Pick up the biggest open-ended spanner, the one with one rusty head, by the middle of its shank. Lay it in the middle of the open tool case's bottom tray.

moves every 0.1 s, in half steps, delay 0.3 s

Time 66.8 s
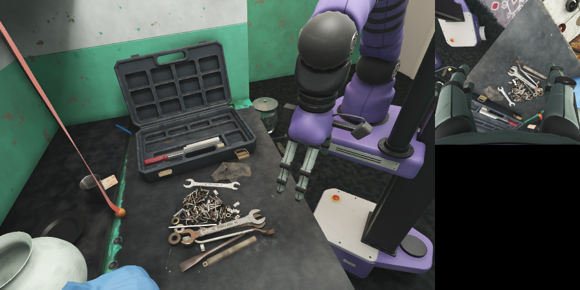C540 R534590337500600500442500419126t518426647i518574647m482574647r482426647e582503401

hold
R492504501500496500500t500506500i500494500m500494500r500506500
R479512502500492500500t500512500i500489500m500489500r500511500
R460524503500484500500t500511500i500489500m500489500r500511500
R443534503500474500500t500509499i500489499m500489499r500511499
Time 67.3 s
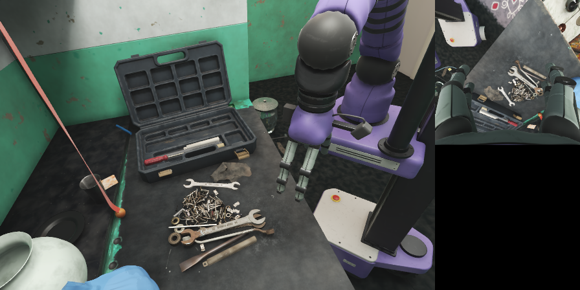C540 R534590337500600500442500418126t518426647i518574647m482574647r482426647e582503401

R431542504500468500500t500506500i500489500m500489500r500511500
R422546505500466500500t500505500i500489500m500489500r500511500
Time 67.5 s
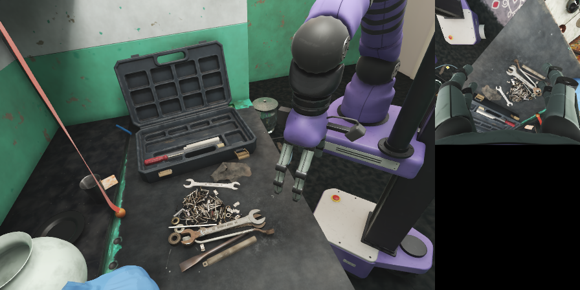C540 R531592337500600500446500416115t518435647i518565647m482565647r482435647e580504400

R422548503500466500500t500506500i500488500m500488500r500512500
R424550504498466501500t500507500i500489500m500489500r500511500
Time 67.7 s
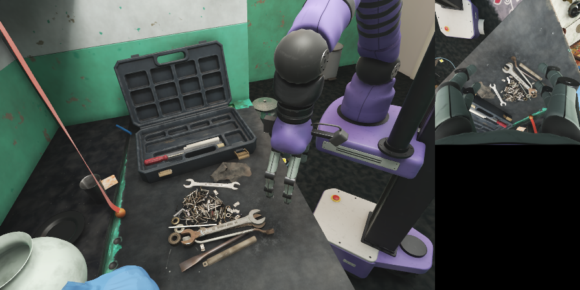C540 R522597338500600500459500409101t518441647i518557647m482557647r482443647e572509398

R426554504498464501500t500508500i500489500m500489500r500511500
R427556506501464502500t500508500i500488500m500488500r500512500
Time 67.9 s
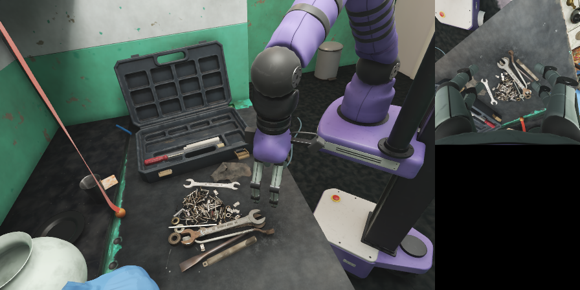C540 R515601338501600500468500405094t518443647i518553647m482553647r482447647e569511398

R431560504501466502500t500508500i500488500m500488500r500512500
R435566504498466501500t500509500i500488500m500488500r500512500
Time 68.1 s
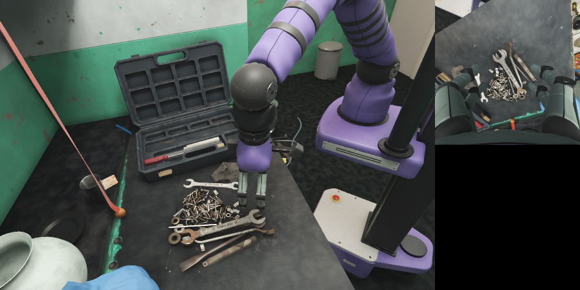C540 R507607339501600500481500402083t518448647i518546647m482546647r482454647e562516396

R445568503498466501500t500509500i500488500m500488500r500512500
R460568501500466500500t500511500i500488500m500488500r500512500
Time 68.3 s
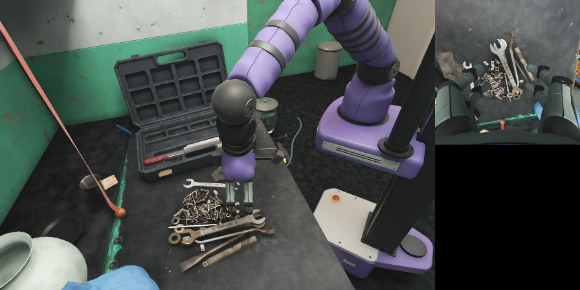C540 R499614339500600501495501400071t518453647i518539647m482539647r482461647e556523395

R475558501501472502500t500512500i500489500m500489500r500511500
R488542503499482503500t500512500i500494500m500494500r500506500
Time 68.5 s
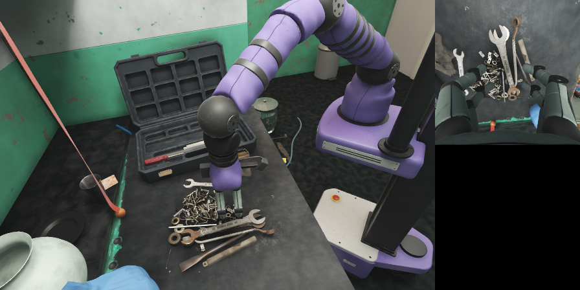C540 R492621340501600500508500400059t518458647i518532647m482532647r482468647e550530394

R498522501498490501500t500512500i500496500m500496500r500504500
R500508500t500503499i500494498m500494498r500506498
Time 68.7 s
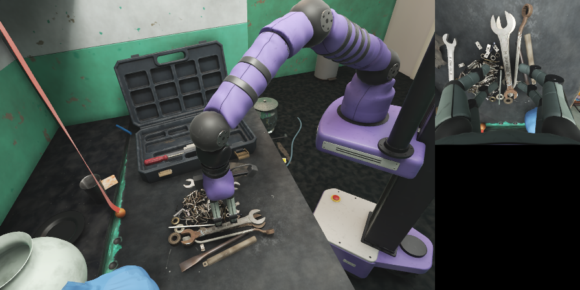C540 R487630340500600500522500403041t518467647i518524647m482524647r482476647e544539393

Rt500512496i500480493m500480493r500520493
Rt500504500i500499500m500499500r500501500
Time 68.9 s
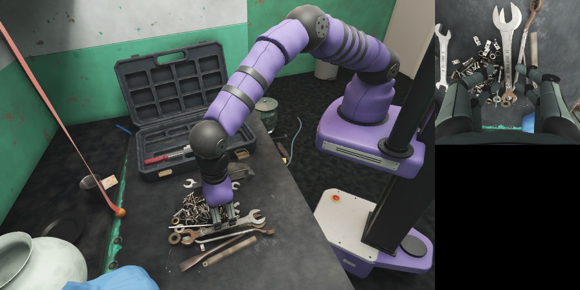C540 R487633340500600500526500403033t518472647i518521647m482521647r482479647e543539394

Rt500508498i500492497m500492497r500508497
Rt500499502i500510503m500510503r500490503
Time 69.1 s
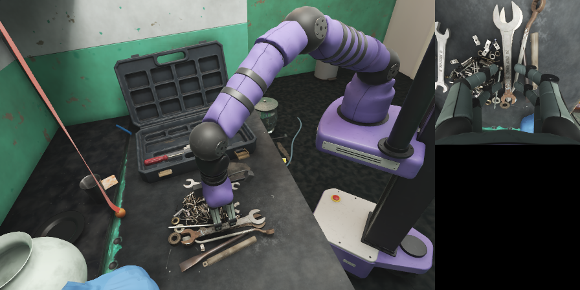C540 R487633340500600500527500404027t518476646i518518646m482518646r482482646e543540394

R500502500
R500510500501500502500
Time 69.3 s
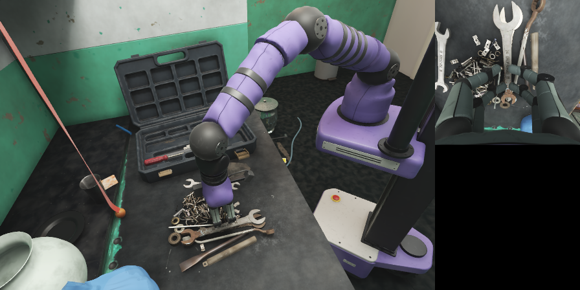C540 R487633340500600500527500404014t518482645i518511644m482511644r482489644e543540394

R500520500
R499530498499500503500
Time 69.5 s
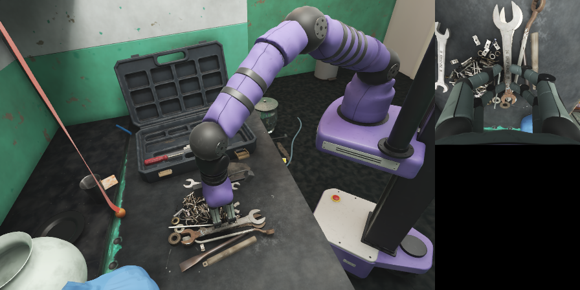C540 R487633340500600500527500404016t518482645i518513645m482513645r482487645e543540394

R499536498
R500532500
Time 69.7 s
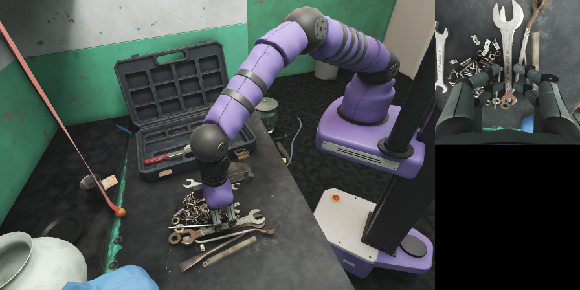C540 R487635340499600500527500404022t518481646i518518646m482518646r482482646e543540393

R500522500
R500514500
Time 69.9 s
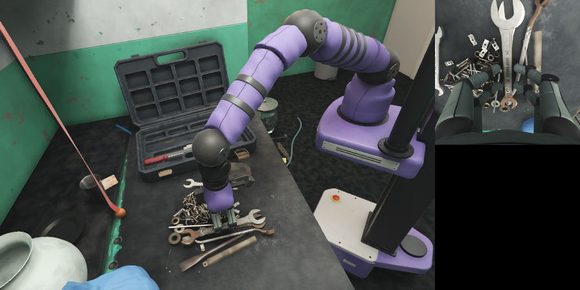C540 R487639340499600499526500404023t518481647i518519646m482519646r482481646e542541393

R500510500
R500510500
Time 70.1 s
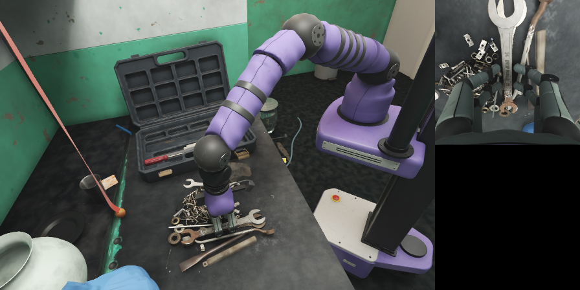C540 R487642340499600499527500404023t518481647i518519646m482519646r482481646e542543392

R500508500
hold
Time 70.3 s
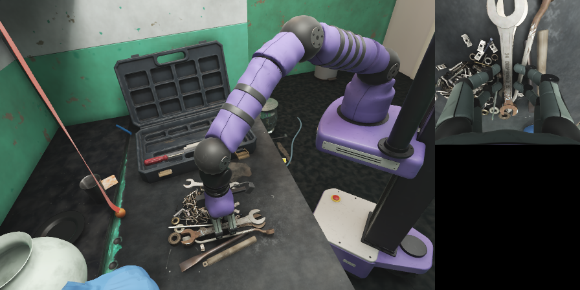C540 R487644340499600499527500404023t518481647i518519646m482519646r482481646e541544392

hold
R500500500501500502500t500503500i500498500m500498500r500502500
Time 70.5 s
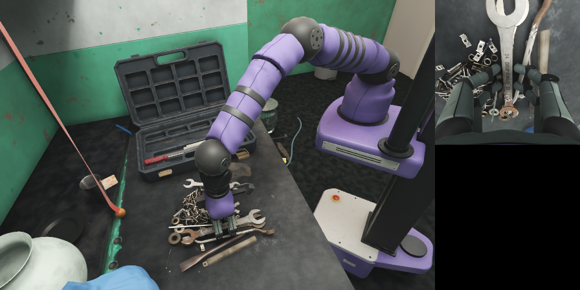C540 R487645340499600499527500404023t518481647i518519646m482519646r482481646e541545392

R502500499t500505500i500496500m500496500r500504500
R504498499t500505500m500501500
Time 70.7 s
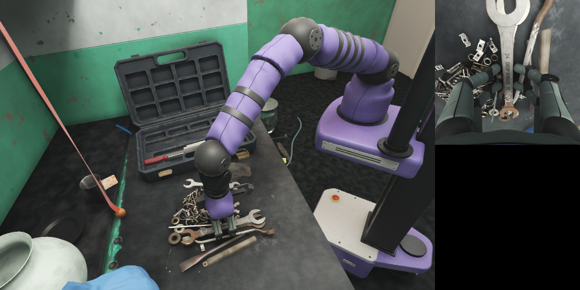C540 R486645340499600499527500404023t518481647i518519646m482519646r482481646e541545392

R501498497t500505500i500496500r500504500
R501498497t500500499i500501500m500502500r500504500
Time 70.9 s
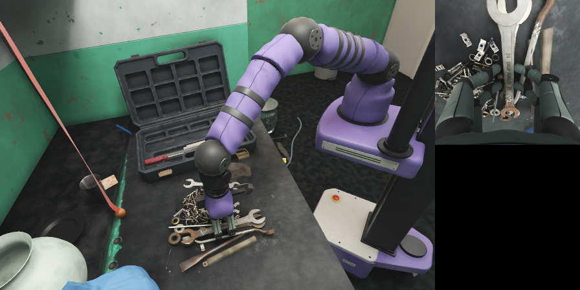C540 R486645340498600500526500404021t518482647i518519646m482519646r482482646e541545392

R503500497t500499500r500504500
Rt500503499i500497499m500499500r500501500
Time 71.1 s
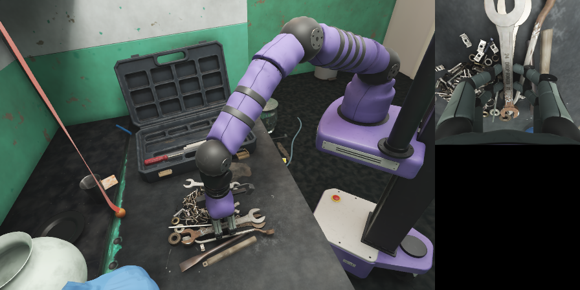C540 R486645340498600500527500404016t518485647i518517646m482518646r482484646e541545392

Rt500510497i500488496m500490497r500509496
Rt500515494i500480492m500482493r500517492
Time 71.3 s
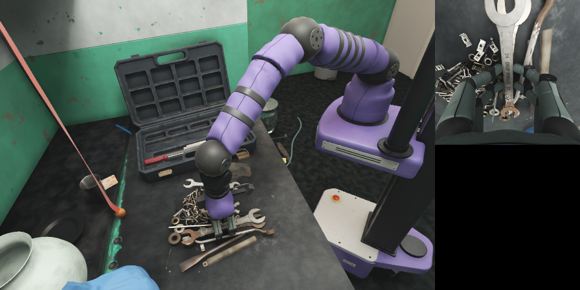C540 R487645340498600500527500404017t518485647i518517647m482519646r482486646e541545392

R497500503t500517492i500476489m500478490r500522489
R496498506t500516493m500479491r500520490
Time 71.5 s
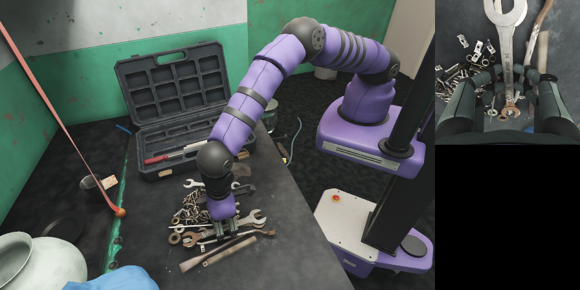C540 R487645339498600500527500404015t518486646i518516646m482518646r482487646e541545391

hold
hold
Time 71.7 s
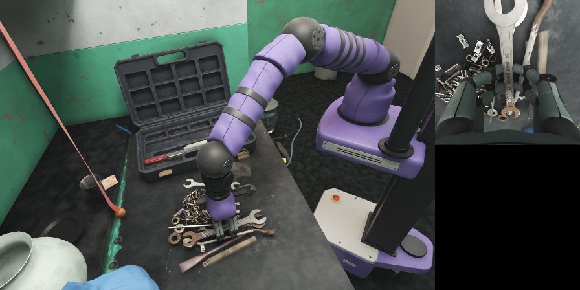C540 R487645339498600500527500404013t518487646i518515646m482517645r482488646e541545391

R500498500
R502498499
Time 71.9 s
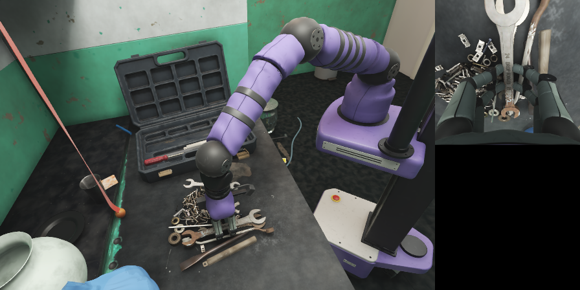C540 R487645340498600500527500404013t518487646i518515646m482516645r482488645e541545392

hold
R499496498
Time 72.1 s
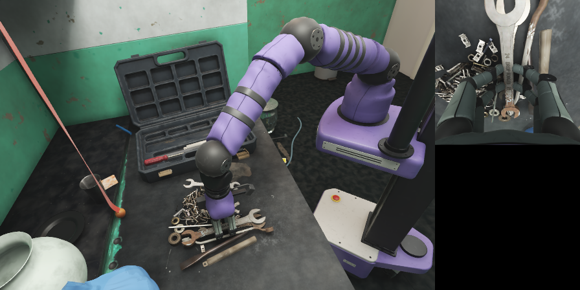C540 R486645340498600500527500404013t518487646i518515646m482516645r482488645e541545392

R500488500
R500476500
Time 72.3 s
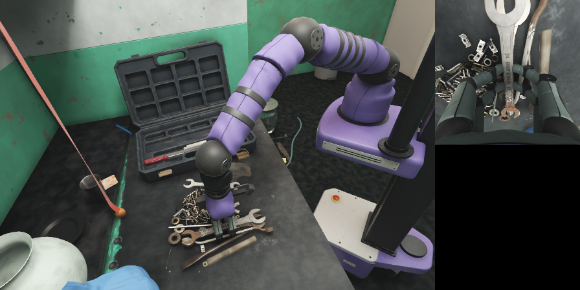C540 R487645340498600500527500404013t518487646i518515646m482516645r482488645e541545392

R500458500
R500442504
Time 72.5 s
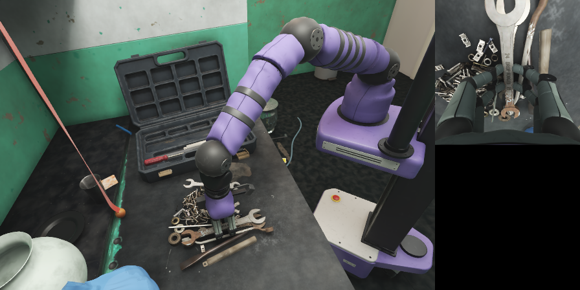C540 R486645340498600500527500404013t518487646i518515646m482516645r482488645e541545392

R498422516
R491414532
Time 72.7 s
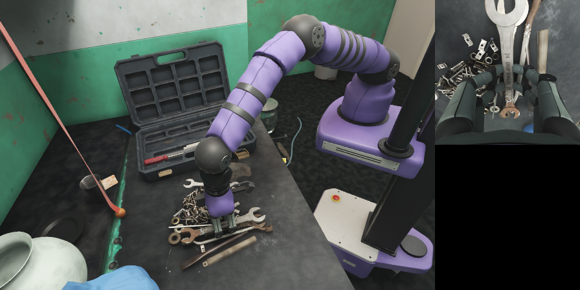C540 R486642340498600500527500404013t518487646i518515646m482516645r482488645e542544392

R484424556
R477446578
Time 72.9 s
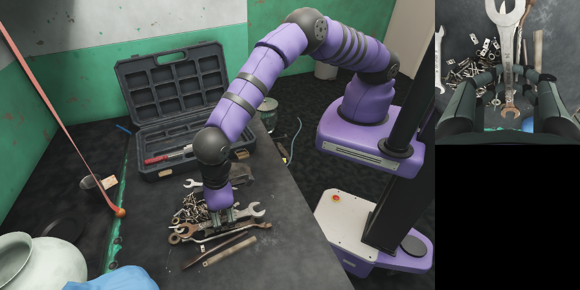C540 R486635341498600500527500404013t518487646i518515646m482516645r482488645e543540393

R476468591499500498500
R474486597
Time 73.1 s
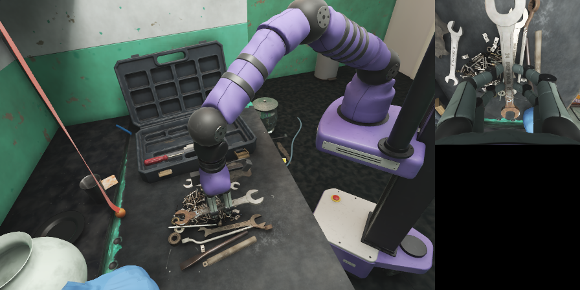C540 R485625345497600499527500404013t518487646i518515646m482516645r482488645e544535397

R472496597
R471498600502500499500
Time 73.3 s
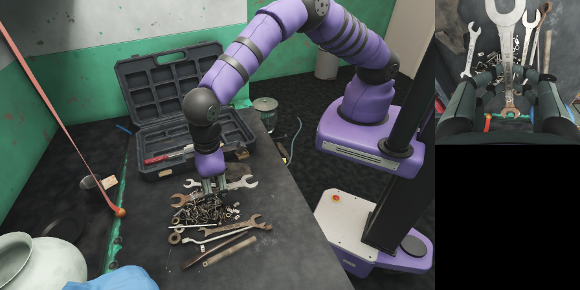C540 R482620355498600499527500404013t518487646i518515646m482516645r482488645e545531402

R472498597
R473498599501500497500
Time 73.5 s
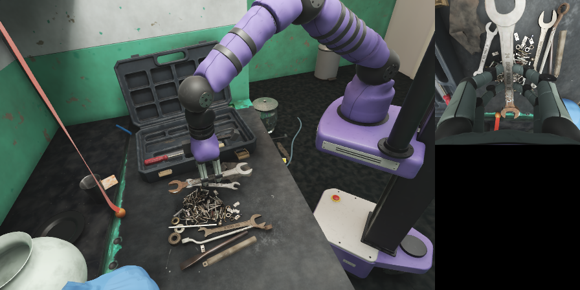C540 R479620366498600499527500404013t518487646i518515646m482516645r482488645e545528409

R471498600
R471498600
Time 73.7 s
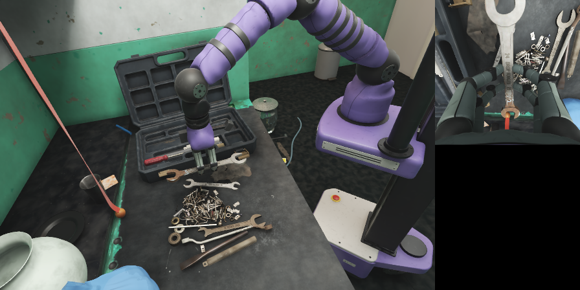C540 R476620376498600500527500404013t518487646i518515646m482516645r482488645e544527415

R473498599r500519491
R473498599
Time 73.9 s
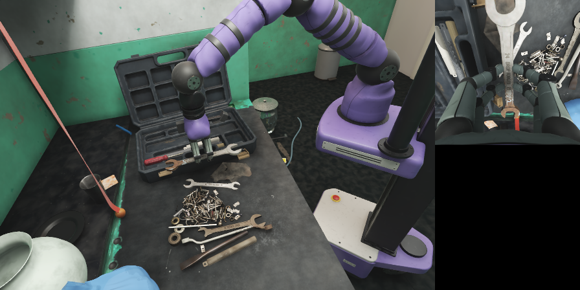C540 R473620387499600500527500404013t518487646i518515646m482516645r482488645e543526421

R470500598
R472502597e491512538
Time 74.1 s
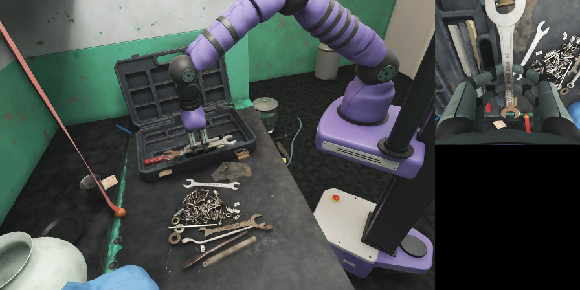C540 R470620399500600500527500404013t518487646i518515646m482516645r482488645e542526426

R473504599
R474510597502500499500
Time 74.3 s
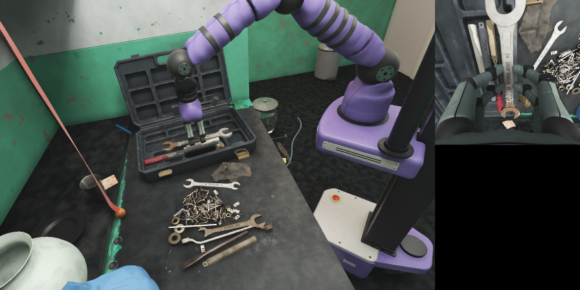C540 R467620410499600500527500404013t518487646i518515646m482516645r482488645e542527432

R475524588
R480534573
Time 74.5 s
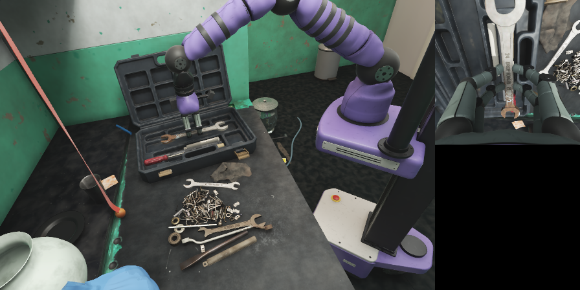C540 R463620423500600500527500404013t518487646i518515646m482516645r482488645e540529439

R488534546
R495530519
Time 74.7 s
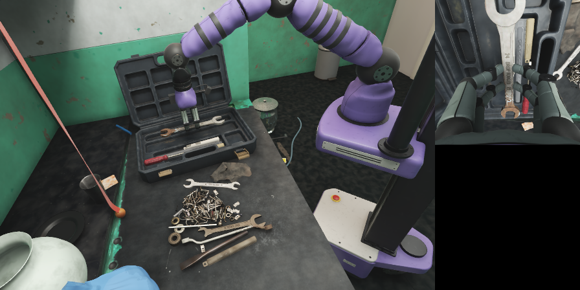C540 R461622431500600500527500404013t518487646i518515646m482516645r482488645e539531441

R498516505500500500500
hold
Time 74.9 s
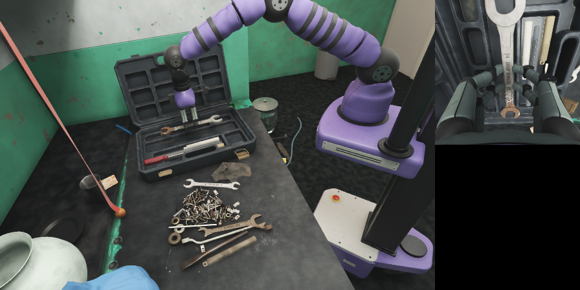C540 R459626439500600500527500404013t518487646i518515646m482516645r482488645e537534445

hold
hold
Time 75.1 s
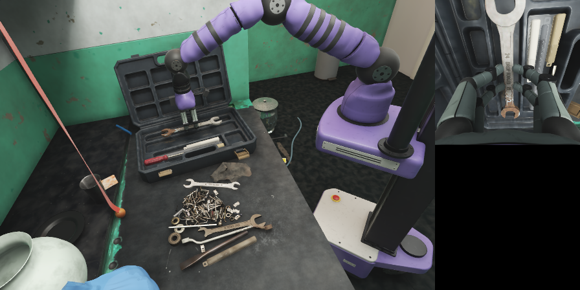C540 R459630440500600500527500404013t518487646i518515646m482516645r482488645e536537446

hold
Rt500516493i500476489r500518492
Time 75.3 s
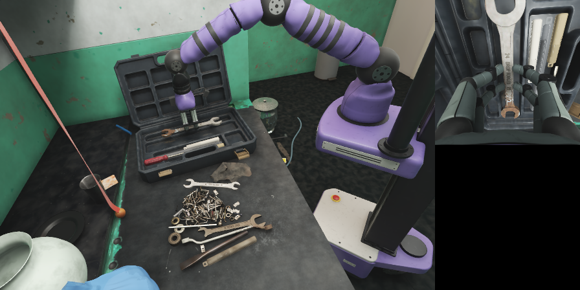C540 R459630440500600500527500404013t518487646i518515646m482516645r482488645e536537446

R502496499
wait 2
R500500500
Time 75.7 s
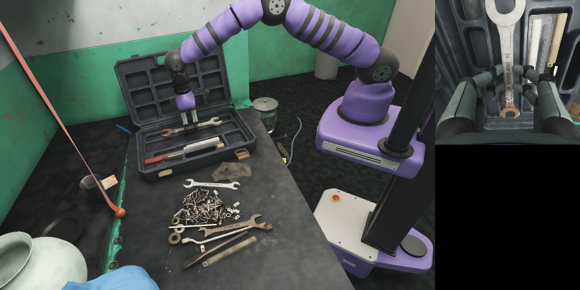C540 R459630440500600500527500404013t518487646i518515646m482516645r482488645e536537446

R500510500
R498524501
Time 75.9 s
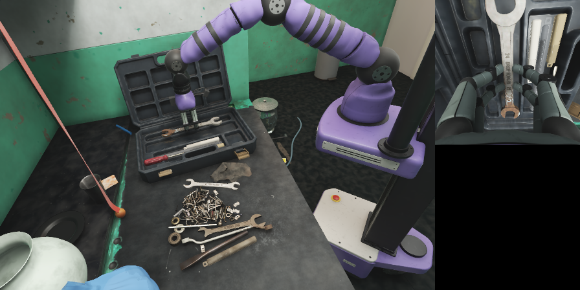C540 R459630440500600500527500404013t518487646i518515646m482516645r482488646e536537446

R498534501499498498500
R500538500
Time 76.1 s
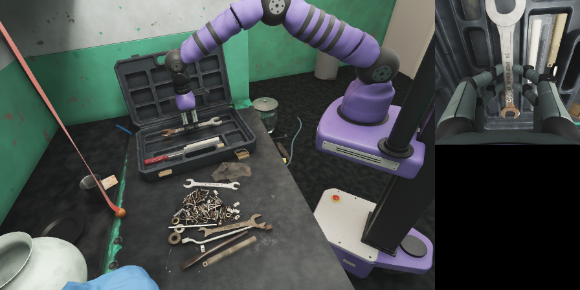C540 R459630440500600500527500404013t518487646i518515646m482516645r482488646e536537446

R500528500
R502518499
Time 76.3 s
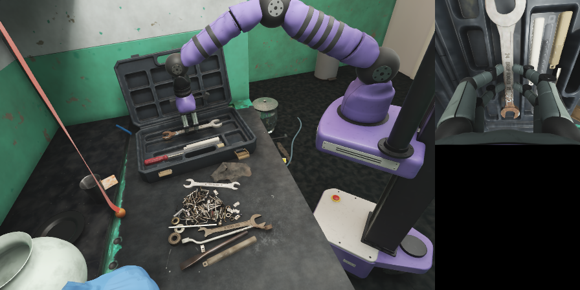C540 R458635440501600500527500404013t518487646i518515646m482516645r482488646e534540447

R500510500
R500508500
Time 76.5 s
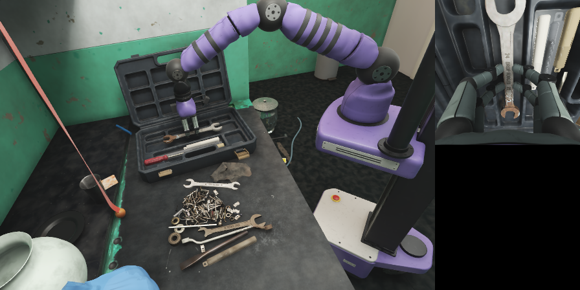C540 R458638440501600500528500404013t518487646i518515646m482516645r482488646e533542447

hold
hold
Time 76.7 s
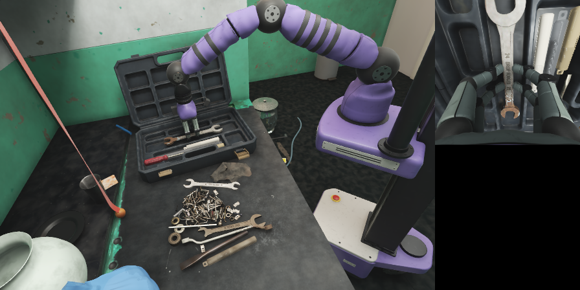C540 R458640440501600500528500404013t518487646i518515646m482516645r482488646e533542447

hold
R500500500t500508496i500487495m500490496r500509496
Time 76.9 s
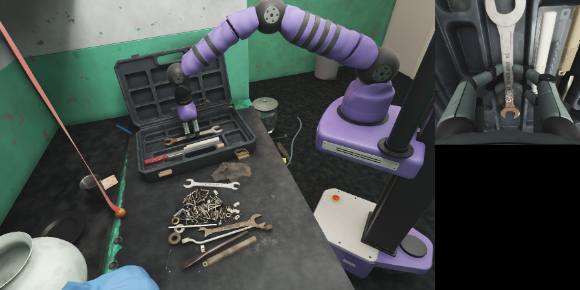C540 R458641440501600500528500404013t518487646i518515646m482516645r482488646e533543447

Rt500499500i500499500m500499500r500501500
Ri500501500m500501500r500499500
R503498501t500499500i500502500m500502500r500499500
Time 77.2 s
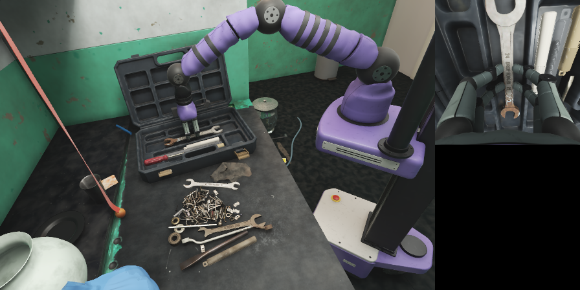C540 R458641440501600500528500404013t518487646i518515646m482516645r482488646e533543447

Rt500499500r500499500
Rt500497500r500497500
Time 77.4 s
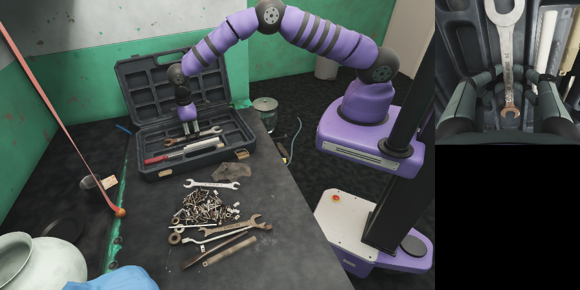C540 R458641440501600500528500404015t518485647i518516647m482517646r482487646e533543447

Rr500497500
Rm500498501r500496501
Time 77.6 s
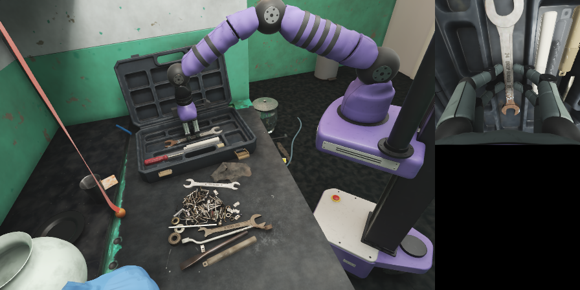C540 R458641440501600500528500404016t518485646i518517646m482518646r482486646e533543447

R500494500t500499500m500499501r500496501
R500488500r500496501
R500478500t500494500i500506500m500505500r500491500
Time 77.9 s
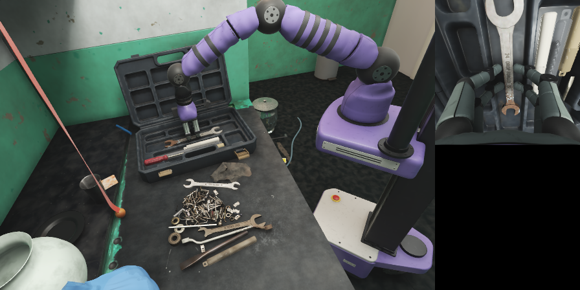C540 R458641440501600500528500404019t518483647i518517646m482519646r482485646e533543447

R500466500t500489500i500512500m500511500r500488500
R500448500t500484500i500516500m500516500r500484500
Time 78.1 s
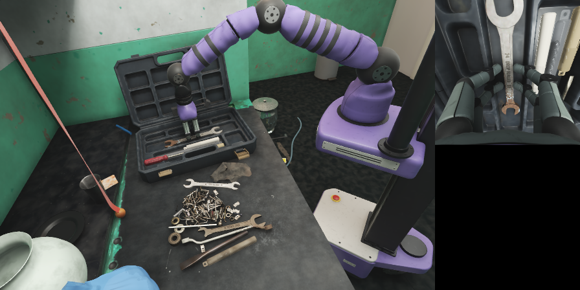C540 R458640440501600500528500404020t518482647i518518646m482518646r482483646e533542447

R500430500t500482500i500518500m500519500r500482500
R499420498i500514500
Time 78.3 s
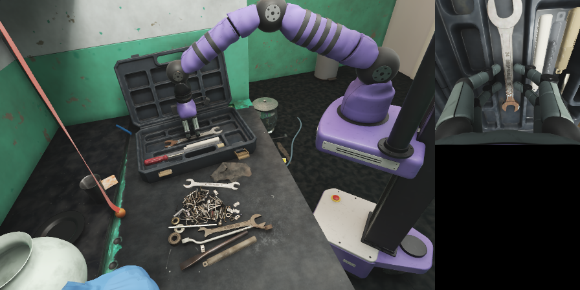C540 R458637440501600500528500404025t518479647i518520646m482520646r482479646e533541447

R499422498m500509500
R500436500
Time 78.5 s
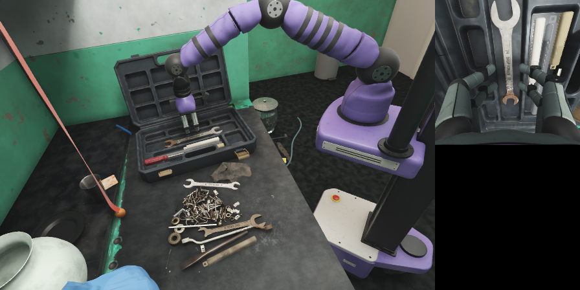C540 R458631440501600500528500404045t518469647i518530646m482529647r482470646e535539447

R500454500
R500474500
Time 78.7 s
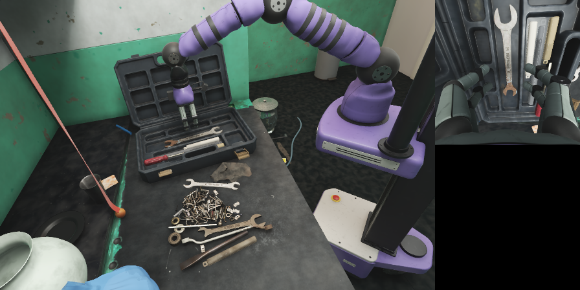C540 R458622440501600500528500404062t518460647i518538647m482538647r482461646e537536446

R500490500
hold
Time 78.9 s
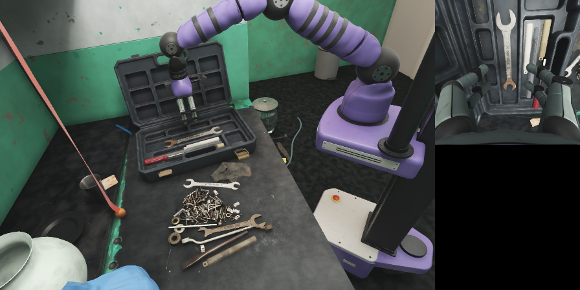C540 R458615440501600500528500404065t518459647i518541646m482540647r482460646e538533446

hold
hold
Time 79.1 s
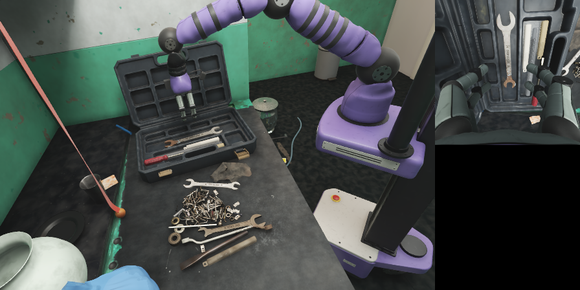C540 R458613440501600500528500404066t518459647i518541646m482541647r482459646e539533446

hold
hold
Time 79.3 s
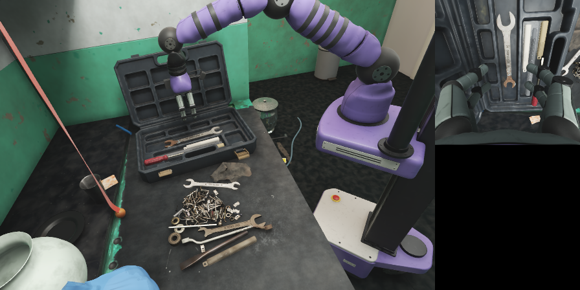C540 R458613440501600500528500404066t518459647i518541646m482541647r482459646e539533446

hold
hold
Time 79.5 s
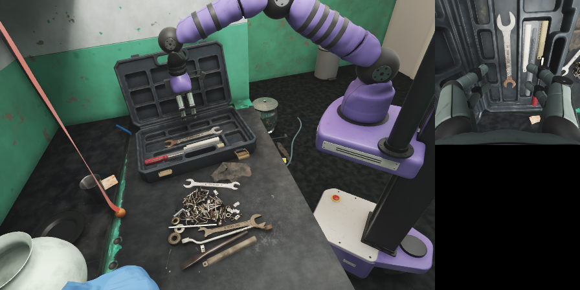C540 R458613440501600500528500404066t518459647i518541646m482541647r482459646e539533446

hold
hold
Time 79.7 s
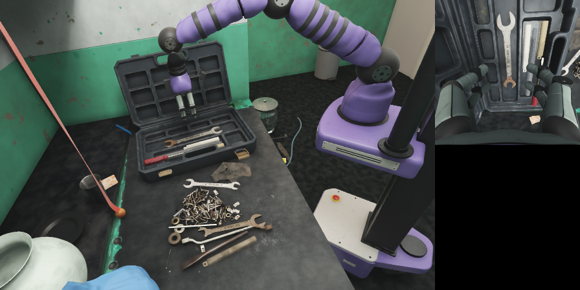C540 R458613440501600500528500404066t518459647i518541646m482541647r482459646e539533446

hold
hold
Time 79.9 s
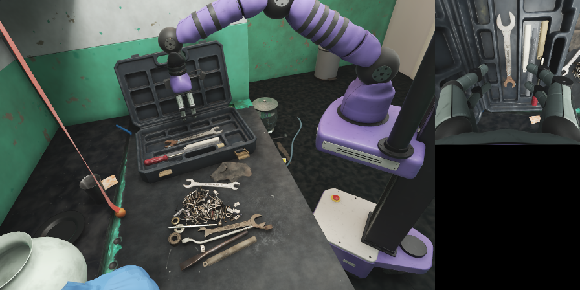C540 R458613440501600500528500404066t518459647i518541646m482541647r482459646e539533446

done
